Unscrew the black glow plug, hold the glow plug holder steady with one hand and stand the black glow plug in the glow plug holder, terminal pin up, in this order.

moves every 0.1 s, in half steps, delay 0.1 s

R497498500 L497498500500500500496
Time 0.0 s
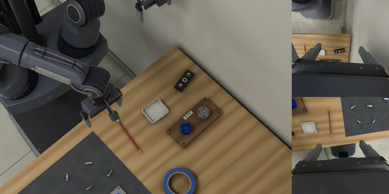C565 R461862405500600500421500439110e389786430 L503850496500600500579500561110e444787547

L500502494500506500500
L503506484500516500484
L510514464500534500500
L518522442500554500476
L525530421500572500500
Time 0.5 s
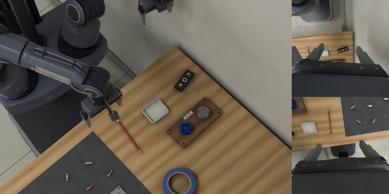C565 R461862406500600500421500439110e389786430 L505852490500600500589500546087e447786545

L528538408498586499482
L530540402498592499500
L530542402498592499482
L532544401498594499500
L530544405498594499482
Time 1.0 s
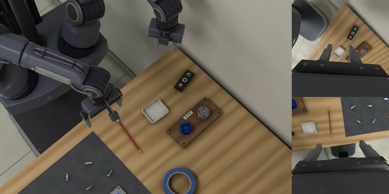C565 R461862405500600500421500439110e389786430 L513863465500600500594501466046e465784527

L530546405498594499500
L532550404498594499485
L530552405498592499500
L529552410497592500500
L529558410497594500500
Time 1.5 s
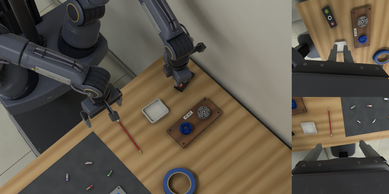C565 R461862405500600500421500439110e389786430 L522877439500600501534501406017e482790504

L528560414498592499500
L526568417498594499500
L525576421498594499500
L520574439498584499500
L514566459498568499500
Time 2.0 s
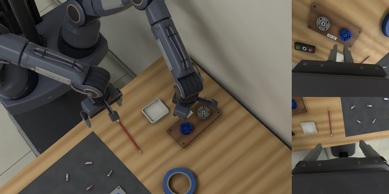C565 R461862405500600500421500439110e389786430 L529896416499600501450500413017e497806484

L508550478498548499500
L502530491498530499500
L501516498498516499500
hold
hold
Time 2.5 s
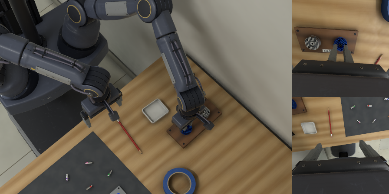C565 R461862405500600500421500439110e389786430 L531906412500600500424500435017e502816478

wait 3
L496496502
hold
hold
L497498500
hold
L497498500500500500497
L499500502500498500500
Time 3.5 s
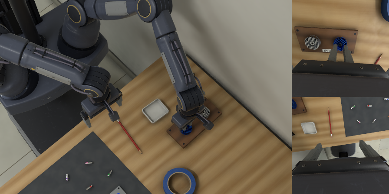C565 R461862405500600500421500439110e389786430 L530906412500600500424500435017e502815478

L500504500498492499500
L500510500498490499500
L497512500
L497510500
L499508502
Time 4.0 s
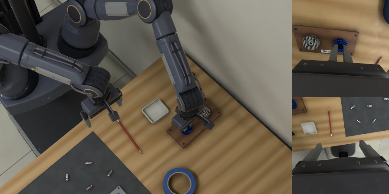C565 R461862405500600500421500439110e389786430 L530908412500600500427500431014e502816478

L499504502
L499502502
L499500502500500500486
hold
hold
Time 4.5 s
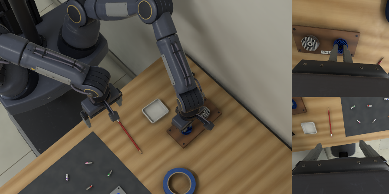C565 R461862405500600500421500439110e389786430 L530910412500600500427500431012e503817477

hold
hold
L498498499500492500500
L498498499500480500500
L498498499500456500500
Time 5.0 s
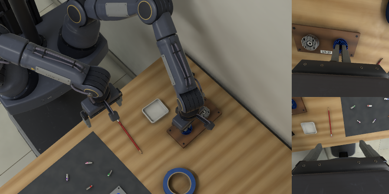C565 R461862405500600500421500439110e389786430 L530910412500600500431500428007e502817477

L498498499498428499500
L500498500498406499500
L499498502500396500500
L499498502500388500500
L499498502501390498500
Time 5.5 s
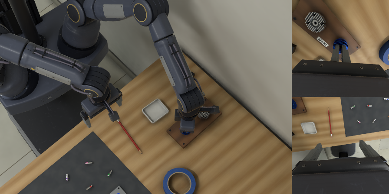C565 R461862405500600500421500439110e389786430 L530910412500600499500499400007e499815475

L499498502501388498500
L499498502500390500500
L499498502500390500500
L499498502502390501500
L499498502503390500500
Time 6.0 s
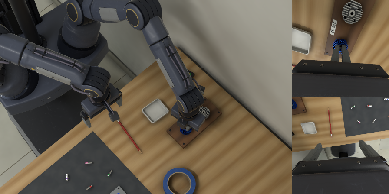C565 R461862405500600500421500439110e389786430 L530910412500600499581500442007e494812470

L499498502501390498500
L499498502500388500500
L499498502500388500500
L499498502501388498500
L496498502501390498500e472502471
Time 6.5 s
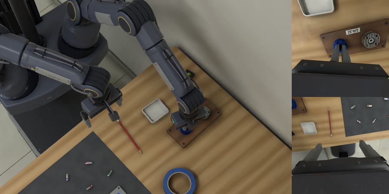C565 R461862405500600500421500439110e389786430 L530910412500600500586500550007e488811465

L496498502500390500500
L496498502500388500500
L496498502500390500500
L497498500500392500500
L497498500500388500500
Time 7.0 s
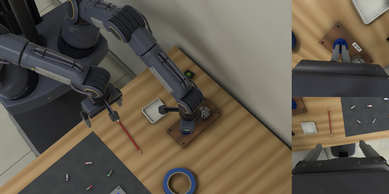C565 R461862405500600500421500439110e389786430 L531910412500600500500500600007e481811458

L497498500500390500500
L497498500500388500500
L497498500500388500500
L497498500500390500500e474514472
L497498500500390500500
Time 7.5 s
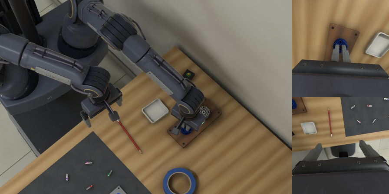C565 R461862405500600500421500439110e389786430 L530909412500600500414500551007e475813453

L497498500500394500500
L497498500500400500500
L497498500500422500500
L497498500500448500500
L498498499500474500500
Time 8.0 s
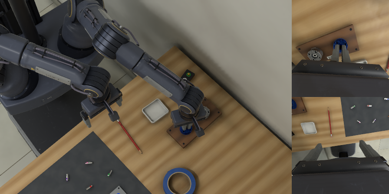C565 R461862405500600500421500439110e389786430 L530909412500600500405499468007e469816447

hold
hold
L498498499498500499510
L498498499498500499507
hold
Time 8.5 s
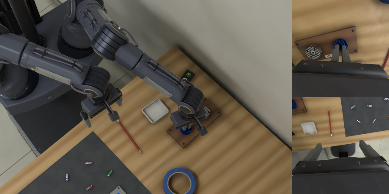C565 R461862405500600500421500439110e389786430 L530909412500600500408500460007e468817446

hold
hold
L499498504500512500500
L497498503500530500500
L499498502500558500500
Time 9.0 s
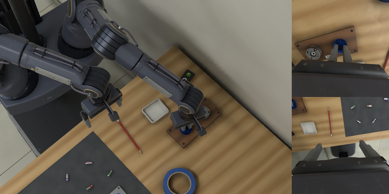C565 R461862405500600500421500439110e389786430 L530909412500600500406500466014e468817446

L500498500500586500500
L499498502500604500500
L499498502500610500500
L499498502500608500500e520494517
L499498502500610500500
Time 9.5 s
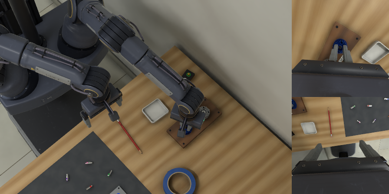C565 R461862405500600500421500439110e389786430 L530909412500600500413500550014e473814451

L499498502500606500500
L499498502500608500500
L499498502500608500500
L499498502500608500500
L497498500499608502500
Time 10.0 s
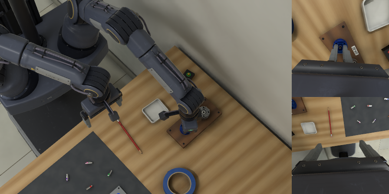C565 R461862405500600500421500439110e389786430 L530909412500600500496500600014e479811457

L497498500500610500500
L499498502500608500500
L499498502500608500500
L499498502500610500500
L499498502500610500500
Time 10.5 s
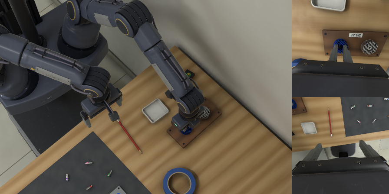C565 R461862405500600500421500439110e389786430 L530909412500600500583500555014e486811463

L499498502500610500500e520504514
L497498500500610500500
L497498500500608500500
L499500502500610500500
L500498500500608500500
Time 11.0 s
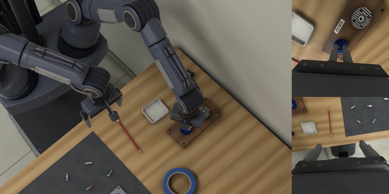C565 R461862405500600500421500439110e389786430 L530909412500600500590500457014e492811468

L497498500500610500500
L497498500500610500500
L499498502500608500500
L500498500500592500500
L497498500498564499500
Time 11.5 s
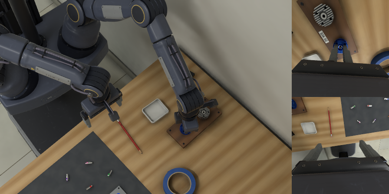C565 R461862405500600500421500439110e389786430 L530909412500600500511500401014e498814473

L497498500498536499500
L499498502500514500500
hold
L497498500500500500486
hold
hold
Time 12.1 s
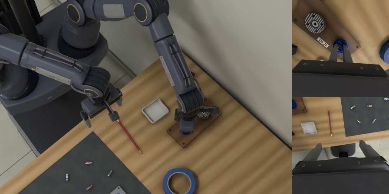C565 R461862405500600500421500439110e389786430 L530909412500600500488500401014e499815475

hold
hold
hold
hold
L499498502500488500500
L499498502500472500500
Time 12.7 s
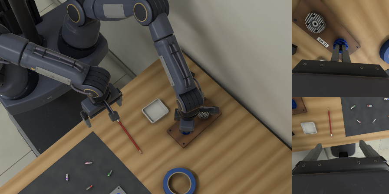C565 R461862405500600500421500439110e389786430 L530909412500600500488500401007e499814475

L499498502500444500500
L499498502500414500500
L499498502500396500500
L499498502500392500500
L499498502501390498500
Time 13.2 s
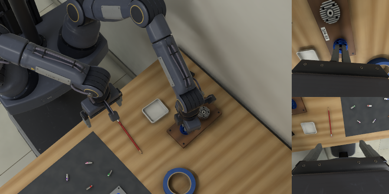C565 R461862405500600500421500439110e389786430 L530909412500600500547500412007e496813472

L499498502501390498500
L499498502500390500500e474496472
L499498502500392500500
L499498502502394501500
L499498502500392500500
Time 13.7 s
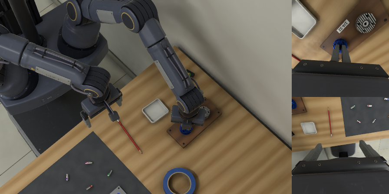C565 R461862405500600500421500439110e389786430 L530909412500600500600500495007e490811467

L499498502501390498500
L497498500501392498500
L497498500500390500500
L497498500500392500500
L497498500500390500500
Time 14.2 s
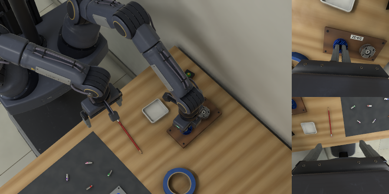C565 R461862405500600500421500439110e389786430 L530909412500600500565500576007e484811461

L497498500500392500500
L497498500500392500500
L497498500500390500500
L497498500500390500500
L497498500500390500500
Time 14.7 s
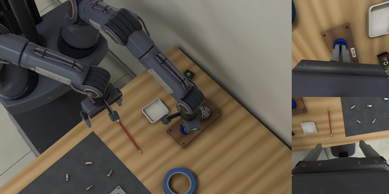C565 R461862405500600500421500439110e389786430 L531909412499600500468500595007e478812456

L497498500500394500500e474514472
L497498500500392500500
L497498500501390498500
L497498500501392498500
L497498500500408500500
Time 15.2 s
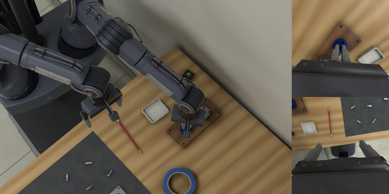C565 R461862405500600500421500439110e389786430 L530909412499600500401499512007e471815449

L497498500500436500500
L497498500500464500500
hold
hold
L497498500500500500510
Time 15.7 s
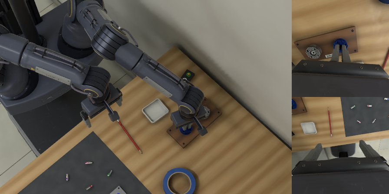C565 R461862405500600500421500439110e389786430 L530909412500600500408500460007e468817446

L497498500500500500507
hold
hold
hold
L500498503500512500500
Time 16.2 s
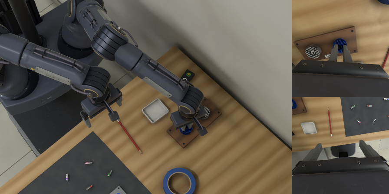C565 R461862405500600500421500439110e389786430 L530909412500600500408500460014e468817446

L500500503500530500500
L499500502498558499500
L499498502498586499500
L499496502500604500500
L500498500500608500500
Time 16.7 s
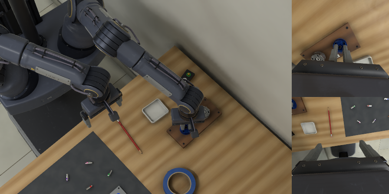C565 R461862405500600500421500439110e389786430 L530909412500600500400500491014e470815449

L500498500500608500500
L499498502500610500500
L499498502500612500500e520494517
L499498502500608500500
L497498500500610500500
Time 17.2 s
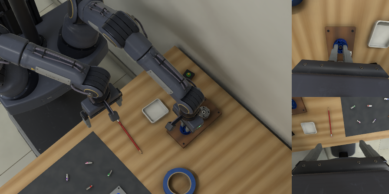C565 R461862405500600500421500439110e389786430 L531909412500600500448500585014e477812455

L499500502500608500500
L499498502500610500500
L497498500500608500500
L499498502500608500500
L499498502500608500500
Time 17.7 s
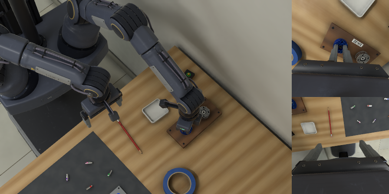C565 R461862405500600500421500439110e389786430 L530909412500600500547500588014e483811461

L499498502500610500500
L497498500500608500500
L499500502500610500500
L499500502500606500500
L497498500500608500500
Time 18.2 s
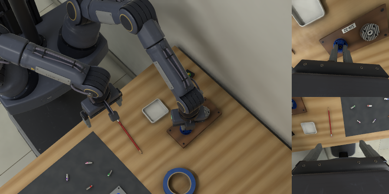C565 R461862405500600500421500439110e389786430 L530909412500600500600500506014e490811467

L497498500500610500500
L499498502500610500500
L499498502500610500500e515508513
L497498500500610500500
L497498500500610500500
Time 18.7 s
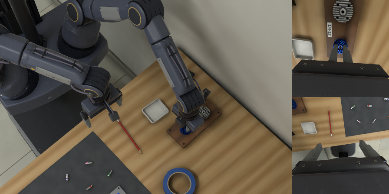C565 R461862405500600500421500439110e389786430 L530909412500600500557500418014e495813471

L499498502500592500500
L500498500498564499500
L497498500498536499500
L497498500500514500500
hold
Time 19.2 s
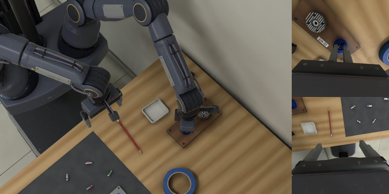C565 R461862405500600500421500439110e389786430 L530909412501600500489500401014e499814475

L499498502500498500486
L499498502
L499498502500500500500
hold
hold
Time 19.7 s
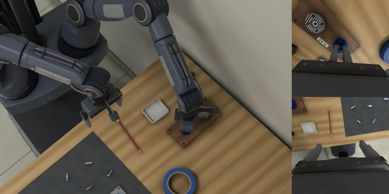C565 R461862405500600500421500439110e389786430 L530909412500600500488500401008e499814475

hold
hold
L497498500500488500500
L497498500500472500500
L497498500500444500500
L497498500500414500500
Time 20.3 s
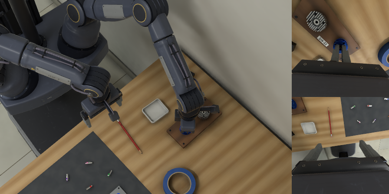C565 R461862405500600500421500439110e389786430 L530909412500600500498500400007e499814474

L497498500500398500500
L497498500500392500500
L497498500500390500500
L497498500501390498500
L497498500501390498500
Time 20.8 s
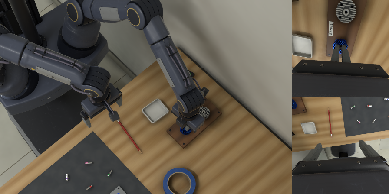C565 R461862405500600500421500439110e389786430 L530909412500600500578500438007e494812470

L497498500500394500500
L497498500500390500500
L497498500500390500500
L497498500500392500500
L497498500500394500500e475500474
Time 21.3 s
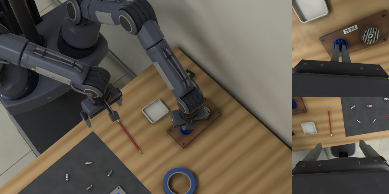C565 R461862405500600500421500439110e389786430 L530909412500600500593500536007e488811465

L497498500500392500500
L497498500500390500500
L497498500500390500500
L497498500500392500500
L497498500500390500500
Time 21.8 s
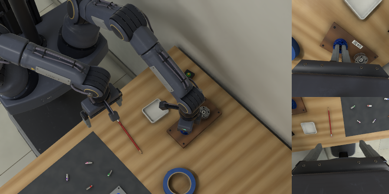C565 R461862405500600500421500439110e389786430 L530909412499600500519500598007e482811459

L497498500500392500500
L497498500500392500500
L497498500500392500500
L497498500500390500500
L497498500501392498500e474518472
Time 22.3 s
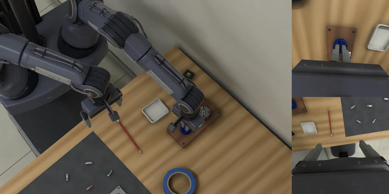C565 R461862405500600500421500439110e389786430 L530909412499600500433500574007e475812453

L497498500500392500500
L497498500500392500500
L497498500500408500500
L497498500500436500500
L497498500500464500500
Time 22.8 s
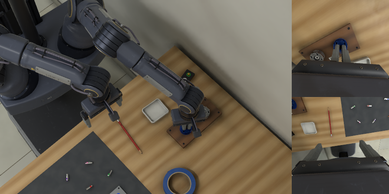C565 R461862405500600500421500439110e389786430 L530909412500600500403500476007e469816447

hold
L497498500500498500500
hold
L497498500500502500510
L497498500500502500507
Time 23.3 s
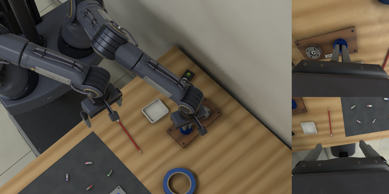C565 R461862405500600500421500439110e389786430 L530909412500600500408500460007e468817446

hold
hold
hold
L500498503500512500500
L500498503500528500500
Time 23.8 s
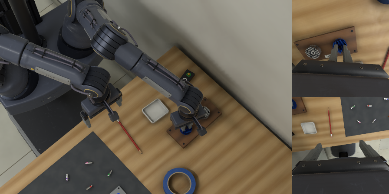C565 R461862405500600500421500439110e389786430 L530909412500600500408500461014e468817446

L499498502500556500500
L499498502500586500500
L499500502500604500500e521492515
L499498502500610500500
L499498502500608500500
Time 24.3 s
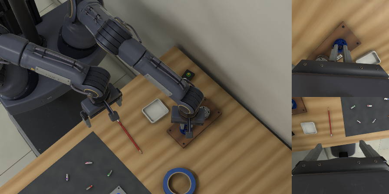C565 R461862405500600500421500439110e389786430 L530909412500600500402500521014e472814450

L499498502500610500500
L499498502500608500500
L499498502500608500500
L497498500500610500500
L499498502500610500500
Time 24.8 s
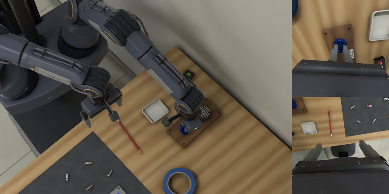C565 R461862405500600500421500439110e389786430 L530909412500600500467500594014e478811456

L499498502500610500500
L499498502500610500500
L497498500500610500500e521502515
L499500502500606500500
L499498502500608500500
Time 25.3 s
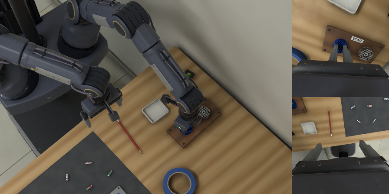C565 R461862405500600500421500439110e389786430 L530909412500600500564500577014e484810462

L499498502500612500500
L497498500500608500500
L497498500500608500500
L500498500500610500500
L500498500500610500500
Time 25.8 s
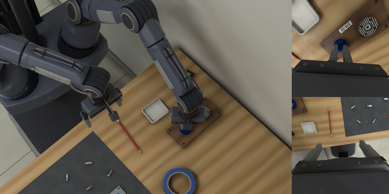C565 R461862405500600500421500439110e389786430 L530909412500600500599500486014e491811468

L499498502500608500500
L497498500500608500500
L497498500500610500500
L497498500498610499500
L499498502498594499500
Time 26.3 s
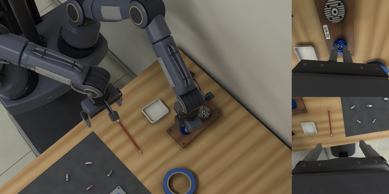C565 R461862405500600500421500439110e389786430 L530909412500600500540500408014e497813473

L499498502500564500500
L497500500500536500500
L499500502500514500500
L497498500
L497498500500500500486
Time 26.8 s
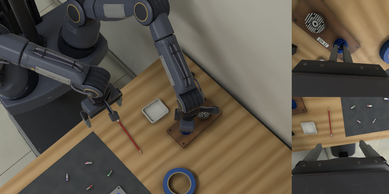C565 R461862405500600500421500439110e389786430 L530909412500600500488500401014e500815475

L497498500
hold
hold
hold
L497498500500488500500
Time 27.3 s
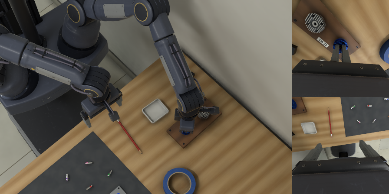C565 R461862405500600500421500439110e389786430 L530909412500600500488500401007e500815475

L499498502500470500500
L499498502500444500500e486494486
L499498502500414500500
L499498502501396498500
L499498502501390498500
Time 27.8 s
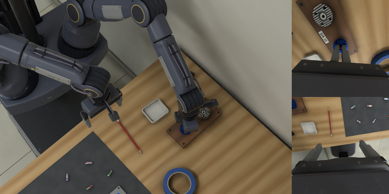C565 R461862405500600500421500439110e389786430 L530909412500600500528500404007e497813473

L499498502500390500500
L499498502500390500500
L499498502501392498500
L499498502501390498500
L499498502500390500500
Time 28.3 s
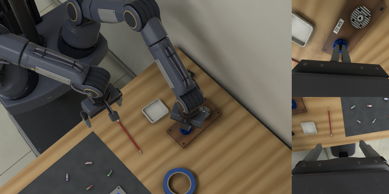C565 R461862405500600500421500439110e389786430 L530909412500600500593500464007e491811468

L497498500500392500500
L497498500500392500500
L497498500500392500500
L497498500500392500500
L497498500500390500500
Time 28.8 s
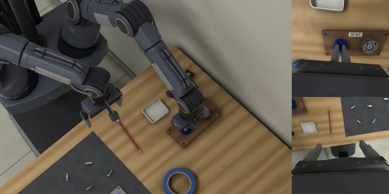C565 R461862405500600500421500439110e389786430 L530909412500600500573500569007e486811463

L497498500500390500500e472506471
L497498500500390500500
L497498500500392500500
L497498500500392500500
L497498500500390500500
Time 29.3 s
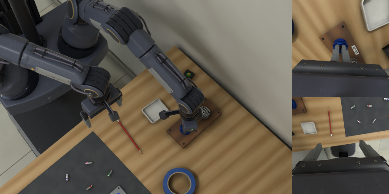C565 R461862405500600500421500439110e389786430 L530909412500600500479500598007e479812456

L497498500500392500500
L497498500500390500500
L497498500500388500500
L497498500500390500500
L497498500500392500500
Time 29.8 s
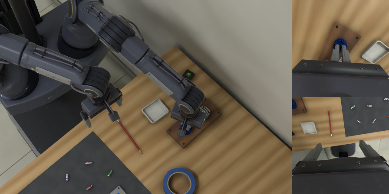C565 R461862405500600500421500439110e389786430 L530909412499600500405499532007e473814451

L497498500501410498500
L497498500501438498500
L497498500500464500500
hold
hold
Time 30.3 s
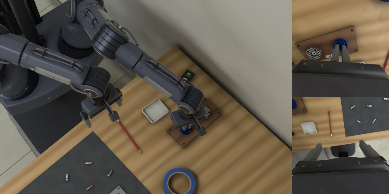C565 R461862405500600500421500439110e389786430 L530909412500600500408500462007e468816447

L497498500500502500510
L497498500500502500507
hold
hold
hold
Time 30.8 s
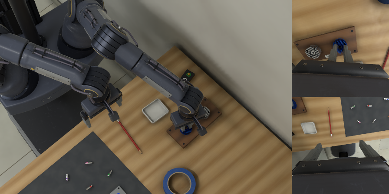C565 R461862405500600500421500439110e389786430 L530909412500600500408500461017e468816447

L500498503500510500500
L500498503500528500500
L499498502500556500500e510496506
L499498502500586500500
L499498502500606500500
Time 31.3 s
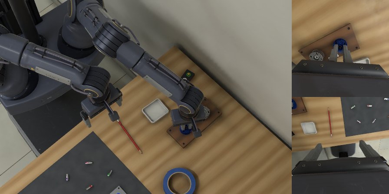C565 R461862405500600500421500439110e389786430 L530909412500600500402500481014e470816448

L499498502500610500500
L499498502500610500500
L500498500499608502500
L499498502499608502500
L499498502500612500500e520496517
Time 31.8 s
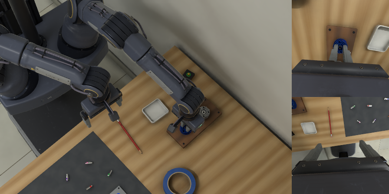C565 R461862405500600500421500439110e389786430 L530909412499600500439500579014e476812454

L497498500500610500500
L497498500500606500500
L499498502500608500500
L499498502500608500500
L499498502500608500500
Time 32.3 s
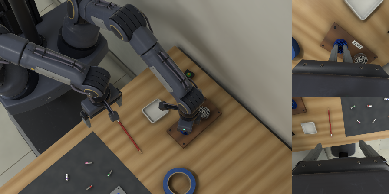C565 R461862405500600500421500439110e389786430 L530909412500600501537500593014e482811459

L497498500500610500500
L499498502500610500500
L499498502500610500500
L499498502500608500500
L497500500500608500500
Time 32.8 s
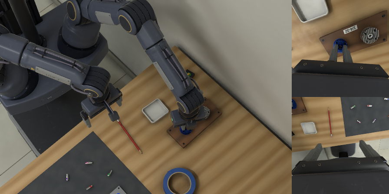C565 R461862405500600500421500439110e389786430 L530909412500600501599500517014e488811465

L499498502500610500500
L499498502500610500500
L500498500500610500500
L497498500500608500500
L497498500500608500500
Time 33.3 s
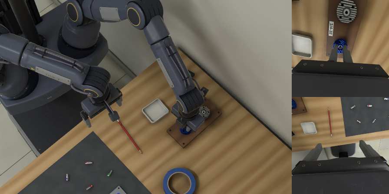C565 R461862405500600500421500439110e389786430 L530909412500600500572500431014e495812471

L497498500500608500500e517510511
L499498502499592502500
L499498502499564502500
L499498502500534500500
L497500500500512500500
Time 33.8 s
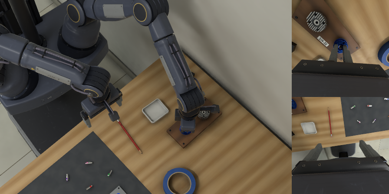C565 R461862405500600500421500439110e389786430 L531909412500600500494500400014e499814475

hold
L497498500500500500486
hold
hold
hold
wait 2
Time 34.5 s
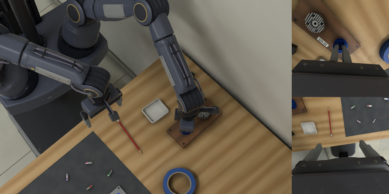C565 R461862405500600500421500439110e389786430 L530909412500600500488500401008e499815475

hold
L500498500500490497500
L500498500500472497500
L500498500500444500500
L499498502500414500500
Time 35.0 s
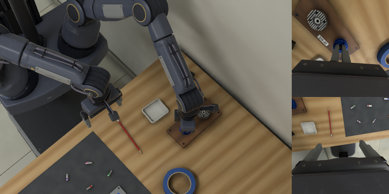C565 R461862405500600500421500439110e389786430 L530909412500600500503500400007e499814474

L499498502501396498500
L499498502500392500500
L499498502500394500500
L499498502501392498500
L499498502501390498500
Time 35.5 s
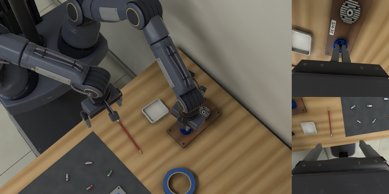C565 R461862405500600500421500439110e389786430 L530909412500600500584500446007e494812470

L499498502500390500500
L499498502500392500500
L499498502500390500500
L497498503500390500500e474500472
L497498503502392501500
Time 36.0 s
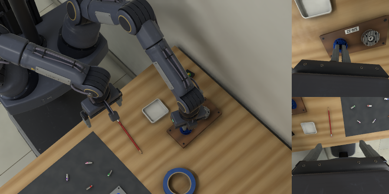C565 R461862405500600500421500439110e389786430 L531909412500600500590500545007e488811465

L496498502502392501500
L496498502500392500500
L496498502501390498500
L496498502502392501500
L497498500502390501500
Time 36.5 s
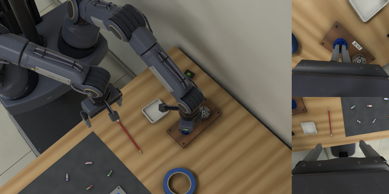C565 R461862405500600500421500439110e389786430 L531909412500600500509500600007e481811459

L497498500500390500500
L497498500500390500500
L497498500500392500500
L497498500500392500500
L497498500500392500500
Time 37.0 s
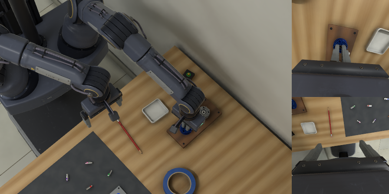C565 R461862405500600500421500439110e389786430 L531909412499600500419499559007e476813453

L497498500501392498500e474516472
L497498500501392498500
L497498500500410500500
L498498499500436500500
L498498499500464500500
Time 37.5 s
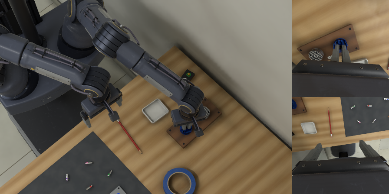C565 R461862405500600500421500439110e389786430 L530909412499600500404499470007e469816447

L498498499498486499500
hold
hold
L498498499500502500510
L498498499500502500507
hold
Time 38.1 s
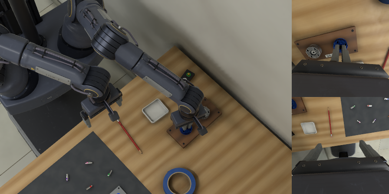C565 R461862405500600500421500439110e389786430 L530909412500600500408500460007e468817446

hold
L500498503500504500500
L499498504500520500500
L497498503500540500500
L499498502500570500500
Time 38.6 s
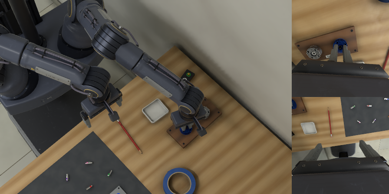C565 R461862405500600500421500439110e389786430 L530909412500600500406500467014e469816447

L499498502500598500500
L499498502498608499500e520490517
L499498502499608502500
L497498500500608500500
L500498500500610500500
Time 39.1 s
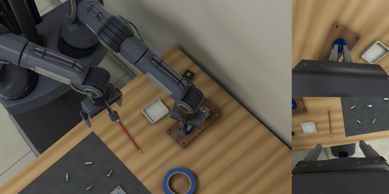C565 R461862405500600500421500439110e389786430 L530909412499600500413499549014e473813451

L499498502500612500500
L499498502500610500500
L497498500500608500500
L499498502500608500500
L499498502500610500500
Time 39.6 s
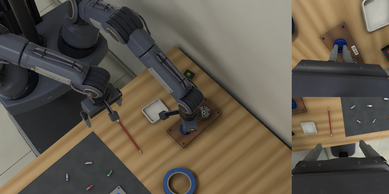C565 R461862405500600500421500439110e389786430 L530909412500600500497500600014e480811458

L499498502500608500500
L499498502500608500500
L499500502500610500500
L497498500500608500500
L497498500500610500500e520506514
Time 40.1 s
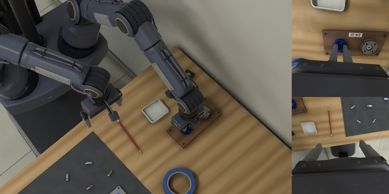C565 R461862405500600500421500439110e389786430 L530909412500600500584500555014e487810464

L499498502500610500500
L499498502500608500500
L499498502500610500500
L497498500500610500500
L498498499500608500500
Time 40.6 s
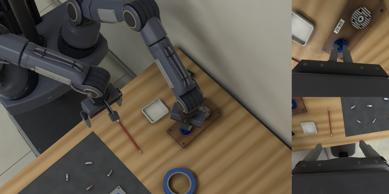C565 R461862405500600500421500439110e389786430 L530909412500600500590500457014e492811469

L499498502500610500500
L499500502500610500500
L497498500500604500500
L497498500500578500500
L497498500500550500500
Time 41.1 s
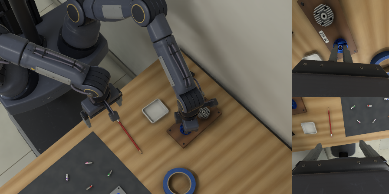C565 R461862405500600500421500439110e389786430 L530909412500600500511500401014e498814474

L497498500500522500500
hold
hold
L499498502498500499486
hold
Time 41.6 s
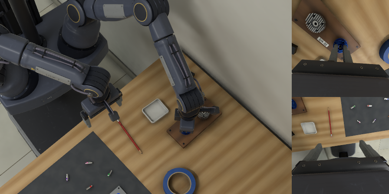C565 R461862405500600500421500439110e389786430 L530909412500600500488500401014e499815475

L497498500500500500500
hold
hold
hold
L497500500500496500500
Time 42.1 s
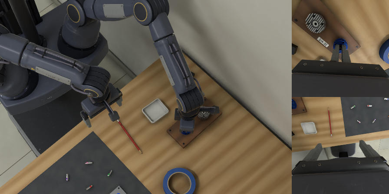C565 R461862405500600500421500439110e389786430 L530909412500600500488500401007e499814475

L497500500500480500500
L497500500500460500500
L497500500500428500500
L497500500500404500500
L497500500500394500500
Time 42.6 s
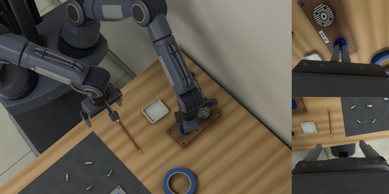C565 R461862405500600500421500439110e389786430 L530909412500600500528500404007e498814474

L497500500500390500500
L497500500500392500500e475492476
L497500500500392500500
L497500500500392500500
L497500500500390500500
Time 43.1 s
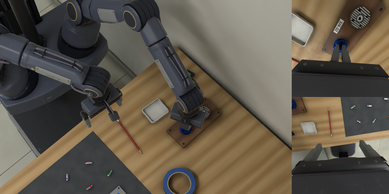C565 R461862405500600500421500439110e389786430 L530909412500600500593500464007e492811468

L497500500500392500500
L497500500500390500500
L497500500500390500500
L497500500500392500500
L497500500500394500500
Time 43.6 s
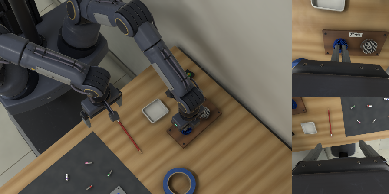C565 R461862405500600500421500439110e389786430 L530909412500600500572500569007e486810463

L497500500500390500500
L497500500500392500500
L497500500500392500500
L497500500500392500500e474510472
L497498500500390500500
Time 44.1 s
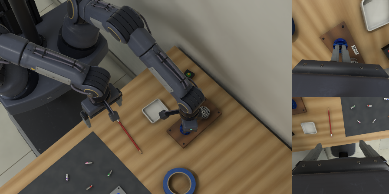C565 R461862405500600500421500439110e389786430 L530909412500600500479500598007e480811458

L497498500500390500500
L497500500500390500500
L497498500500390500500
L497498500500390500500
L497498500500390500500
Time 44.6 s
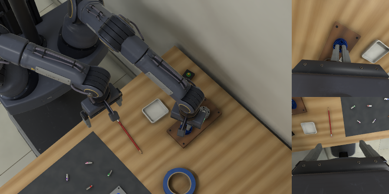C565 R461862405500600500421500439110e389786430 L530909412499600500409500542007e473813452

L499496502500396500500
L499496502500422500500
L499496502501448498500
L499498502501476498500
hold
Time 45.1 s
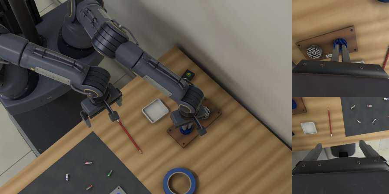C565 R461862405500600500421500439110e389786430 L530908412500600500408500461007e469816447

hold
L499496502
L499492502
L499486502
L499480502500502500500
L498476509500512500500
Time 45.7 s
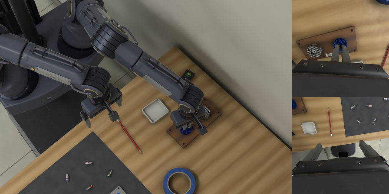C565 R461862405500600500421500439110e389786430 L530907412500600500408500461007e468815447

R499500502 L498474524500526500500e498480514
R503506505503492497500 L499476560500550500500e501462533
R511514512505482494491 L500482589500572500500
R524526521511466491500 L499490607500582500500
R535538530514452486484 L499498609502584501500
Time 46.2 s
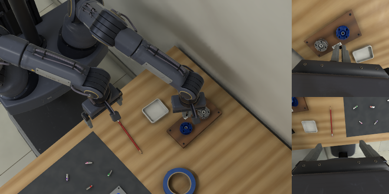C565 R462864406502600502425503434110e389786429 L531901423500600499400500495007e468806455

R539540531516446482500 L499504607502580501500
R541538532514446480478 L500510605500572500500
R541538535512446476500 L500518605500546500500
R543536536511446475471 L498526598
R544536535509446474500 L497526571
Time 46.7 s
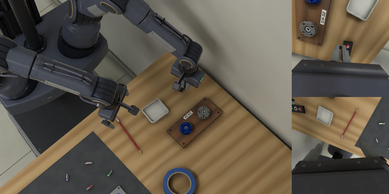C565 R473875415513597518466522409110e394791421 L531904452500600499418500557007e475795475

R546534536509446471473 L499522538
R544532535509448468500 L500514516
R544530535506448468493
R544530537504450467500 L497498500
R544530537504452464494
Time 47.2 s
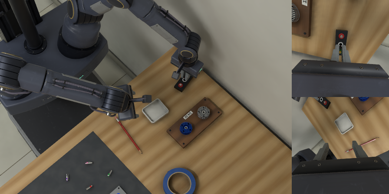C565 R486884424525590535521530407068e400799411 L531909463499600500419500558007e478795478

R544530537504452461500
R544528537501454462493
R546528539501454459500
R546526536499458457500
R544528535499466465500
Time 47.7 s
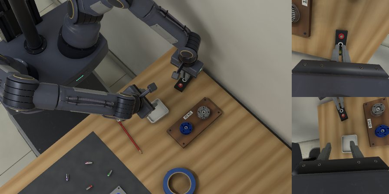C565 R499892434535579550567516428055e407813401 L531909462499600500418500558007e478795478

R544528535499476473500
R543528536500488484500
R544528535500496494500
R544528535
R544530535
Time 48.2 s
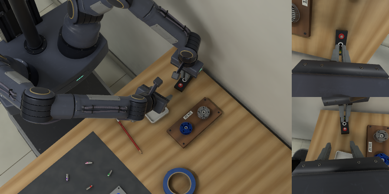C565 R510900442540572557582500442055e417826399 L531909462499600500418500558007e478795478

R541528535
R540526534
R531520526
R518512516
hold
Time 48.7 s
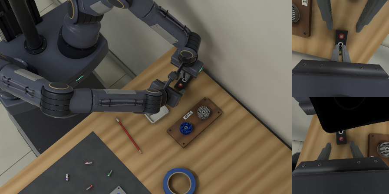C565 R522908452539572557582501442055e428835407 L531909462499600500418500558007e478795478

hold
hold
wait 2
R497496500
hold
hold
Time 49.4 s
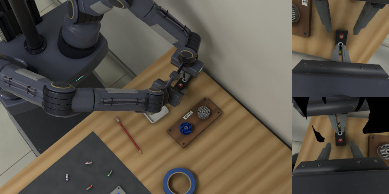C565 R524909453540572557582500442055e429836408 L531909462499600500418500558007e478795478

hold
R497502503
R500508506
R504516508
R505522510
R504522508
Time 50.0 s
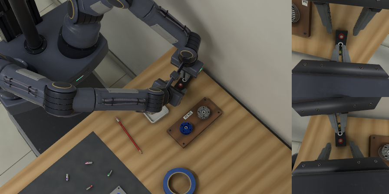C565 R525910454540572557582500442055e430837408 L531909462499600500418500558007e478795478

R504518508500500497500
R502512507 L496498502
R499506504
R499500502
hold
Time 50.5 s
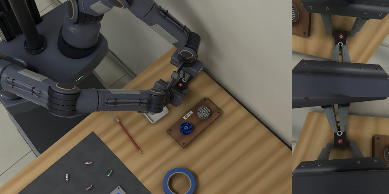C565 R526915455541572557582500442055e432841409 L531909463499600500418500558007e478795478

R497498500500500500476
hold
hold
L499496502500500497500
hold
L497498500
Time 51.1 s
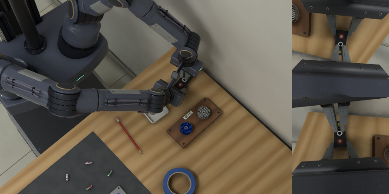C565 R526915455540572557582500442036e432841409 L531909463500600500418500558007e477795479

hold
R497498500500500500494
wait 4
L497506500
L497512500500500503500
L497512500
L497510500
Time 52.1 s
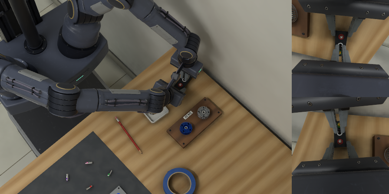C565 R526915455540572557582500442036e432841409 L531911463499600500418499558007e478795478

L497506500
L499504502
L499504502
L497504500
L497502500
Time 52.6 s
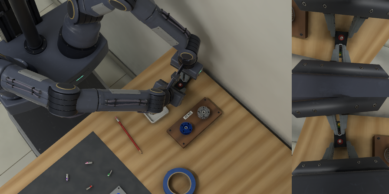C565 R526915455540572557582500442036e432841409 L531913463499600500419499558007e480797477

L497504500
L499504502
L499504502
hold
hold
L497502500501500498510
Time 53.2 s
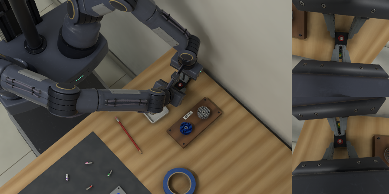C565 R526915455541572557582500442036e432841409 L531914463499600500418499558007e480797477

L497502500501500498508
hold
hold
hold
hold
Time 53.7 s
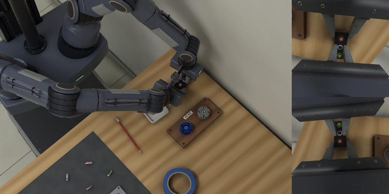C565 R526915455540572557582500442036e432841409 L531914463499600500418499558017e480797476

R497498500500500500516 L498494499
L500490500
L499486502
L497480500
L497474500
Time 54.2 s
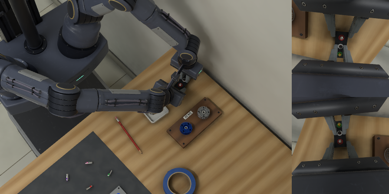C565 R526915455540572557582500442039e432841409 L531912463500600500418500558015e480797477

L499468502
R498496499 L499466504
R495492496 L500466506
R492484491 L502466504
R489474485 L502466504
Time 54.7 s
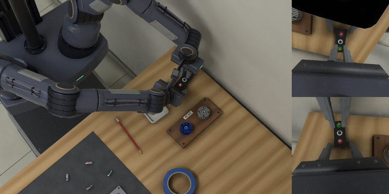C565 R525914455540572557582500442052e431841409 L532904463500600500418500558015e476793480

R484468481 L502466507
R484466481 L502472507
R486472486 L502480507
R491478489 L502486504
R492488494 L499490502
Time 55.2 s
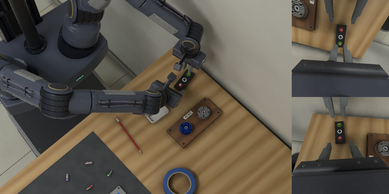C565 R522907450540572557582500442052e427835406 L533897465500600500418500558015e474790484

hold
L497498500
hold
hold
hold
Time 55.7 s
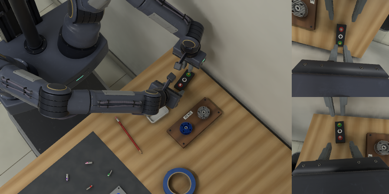C565 R522906450540572557582500442052e426834405 L533897465500600500418499558015e474790484

hold
hold
hold
hold
hold
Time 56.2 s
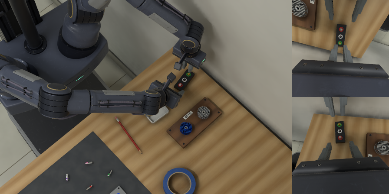C565 R522906450540572557582500442052e426834405 L533897465500600500418499558015e474790484

done
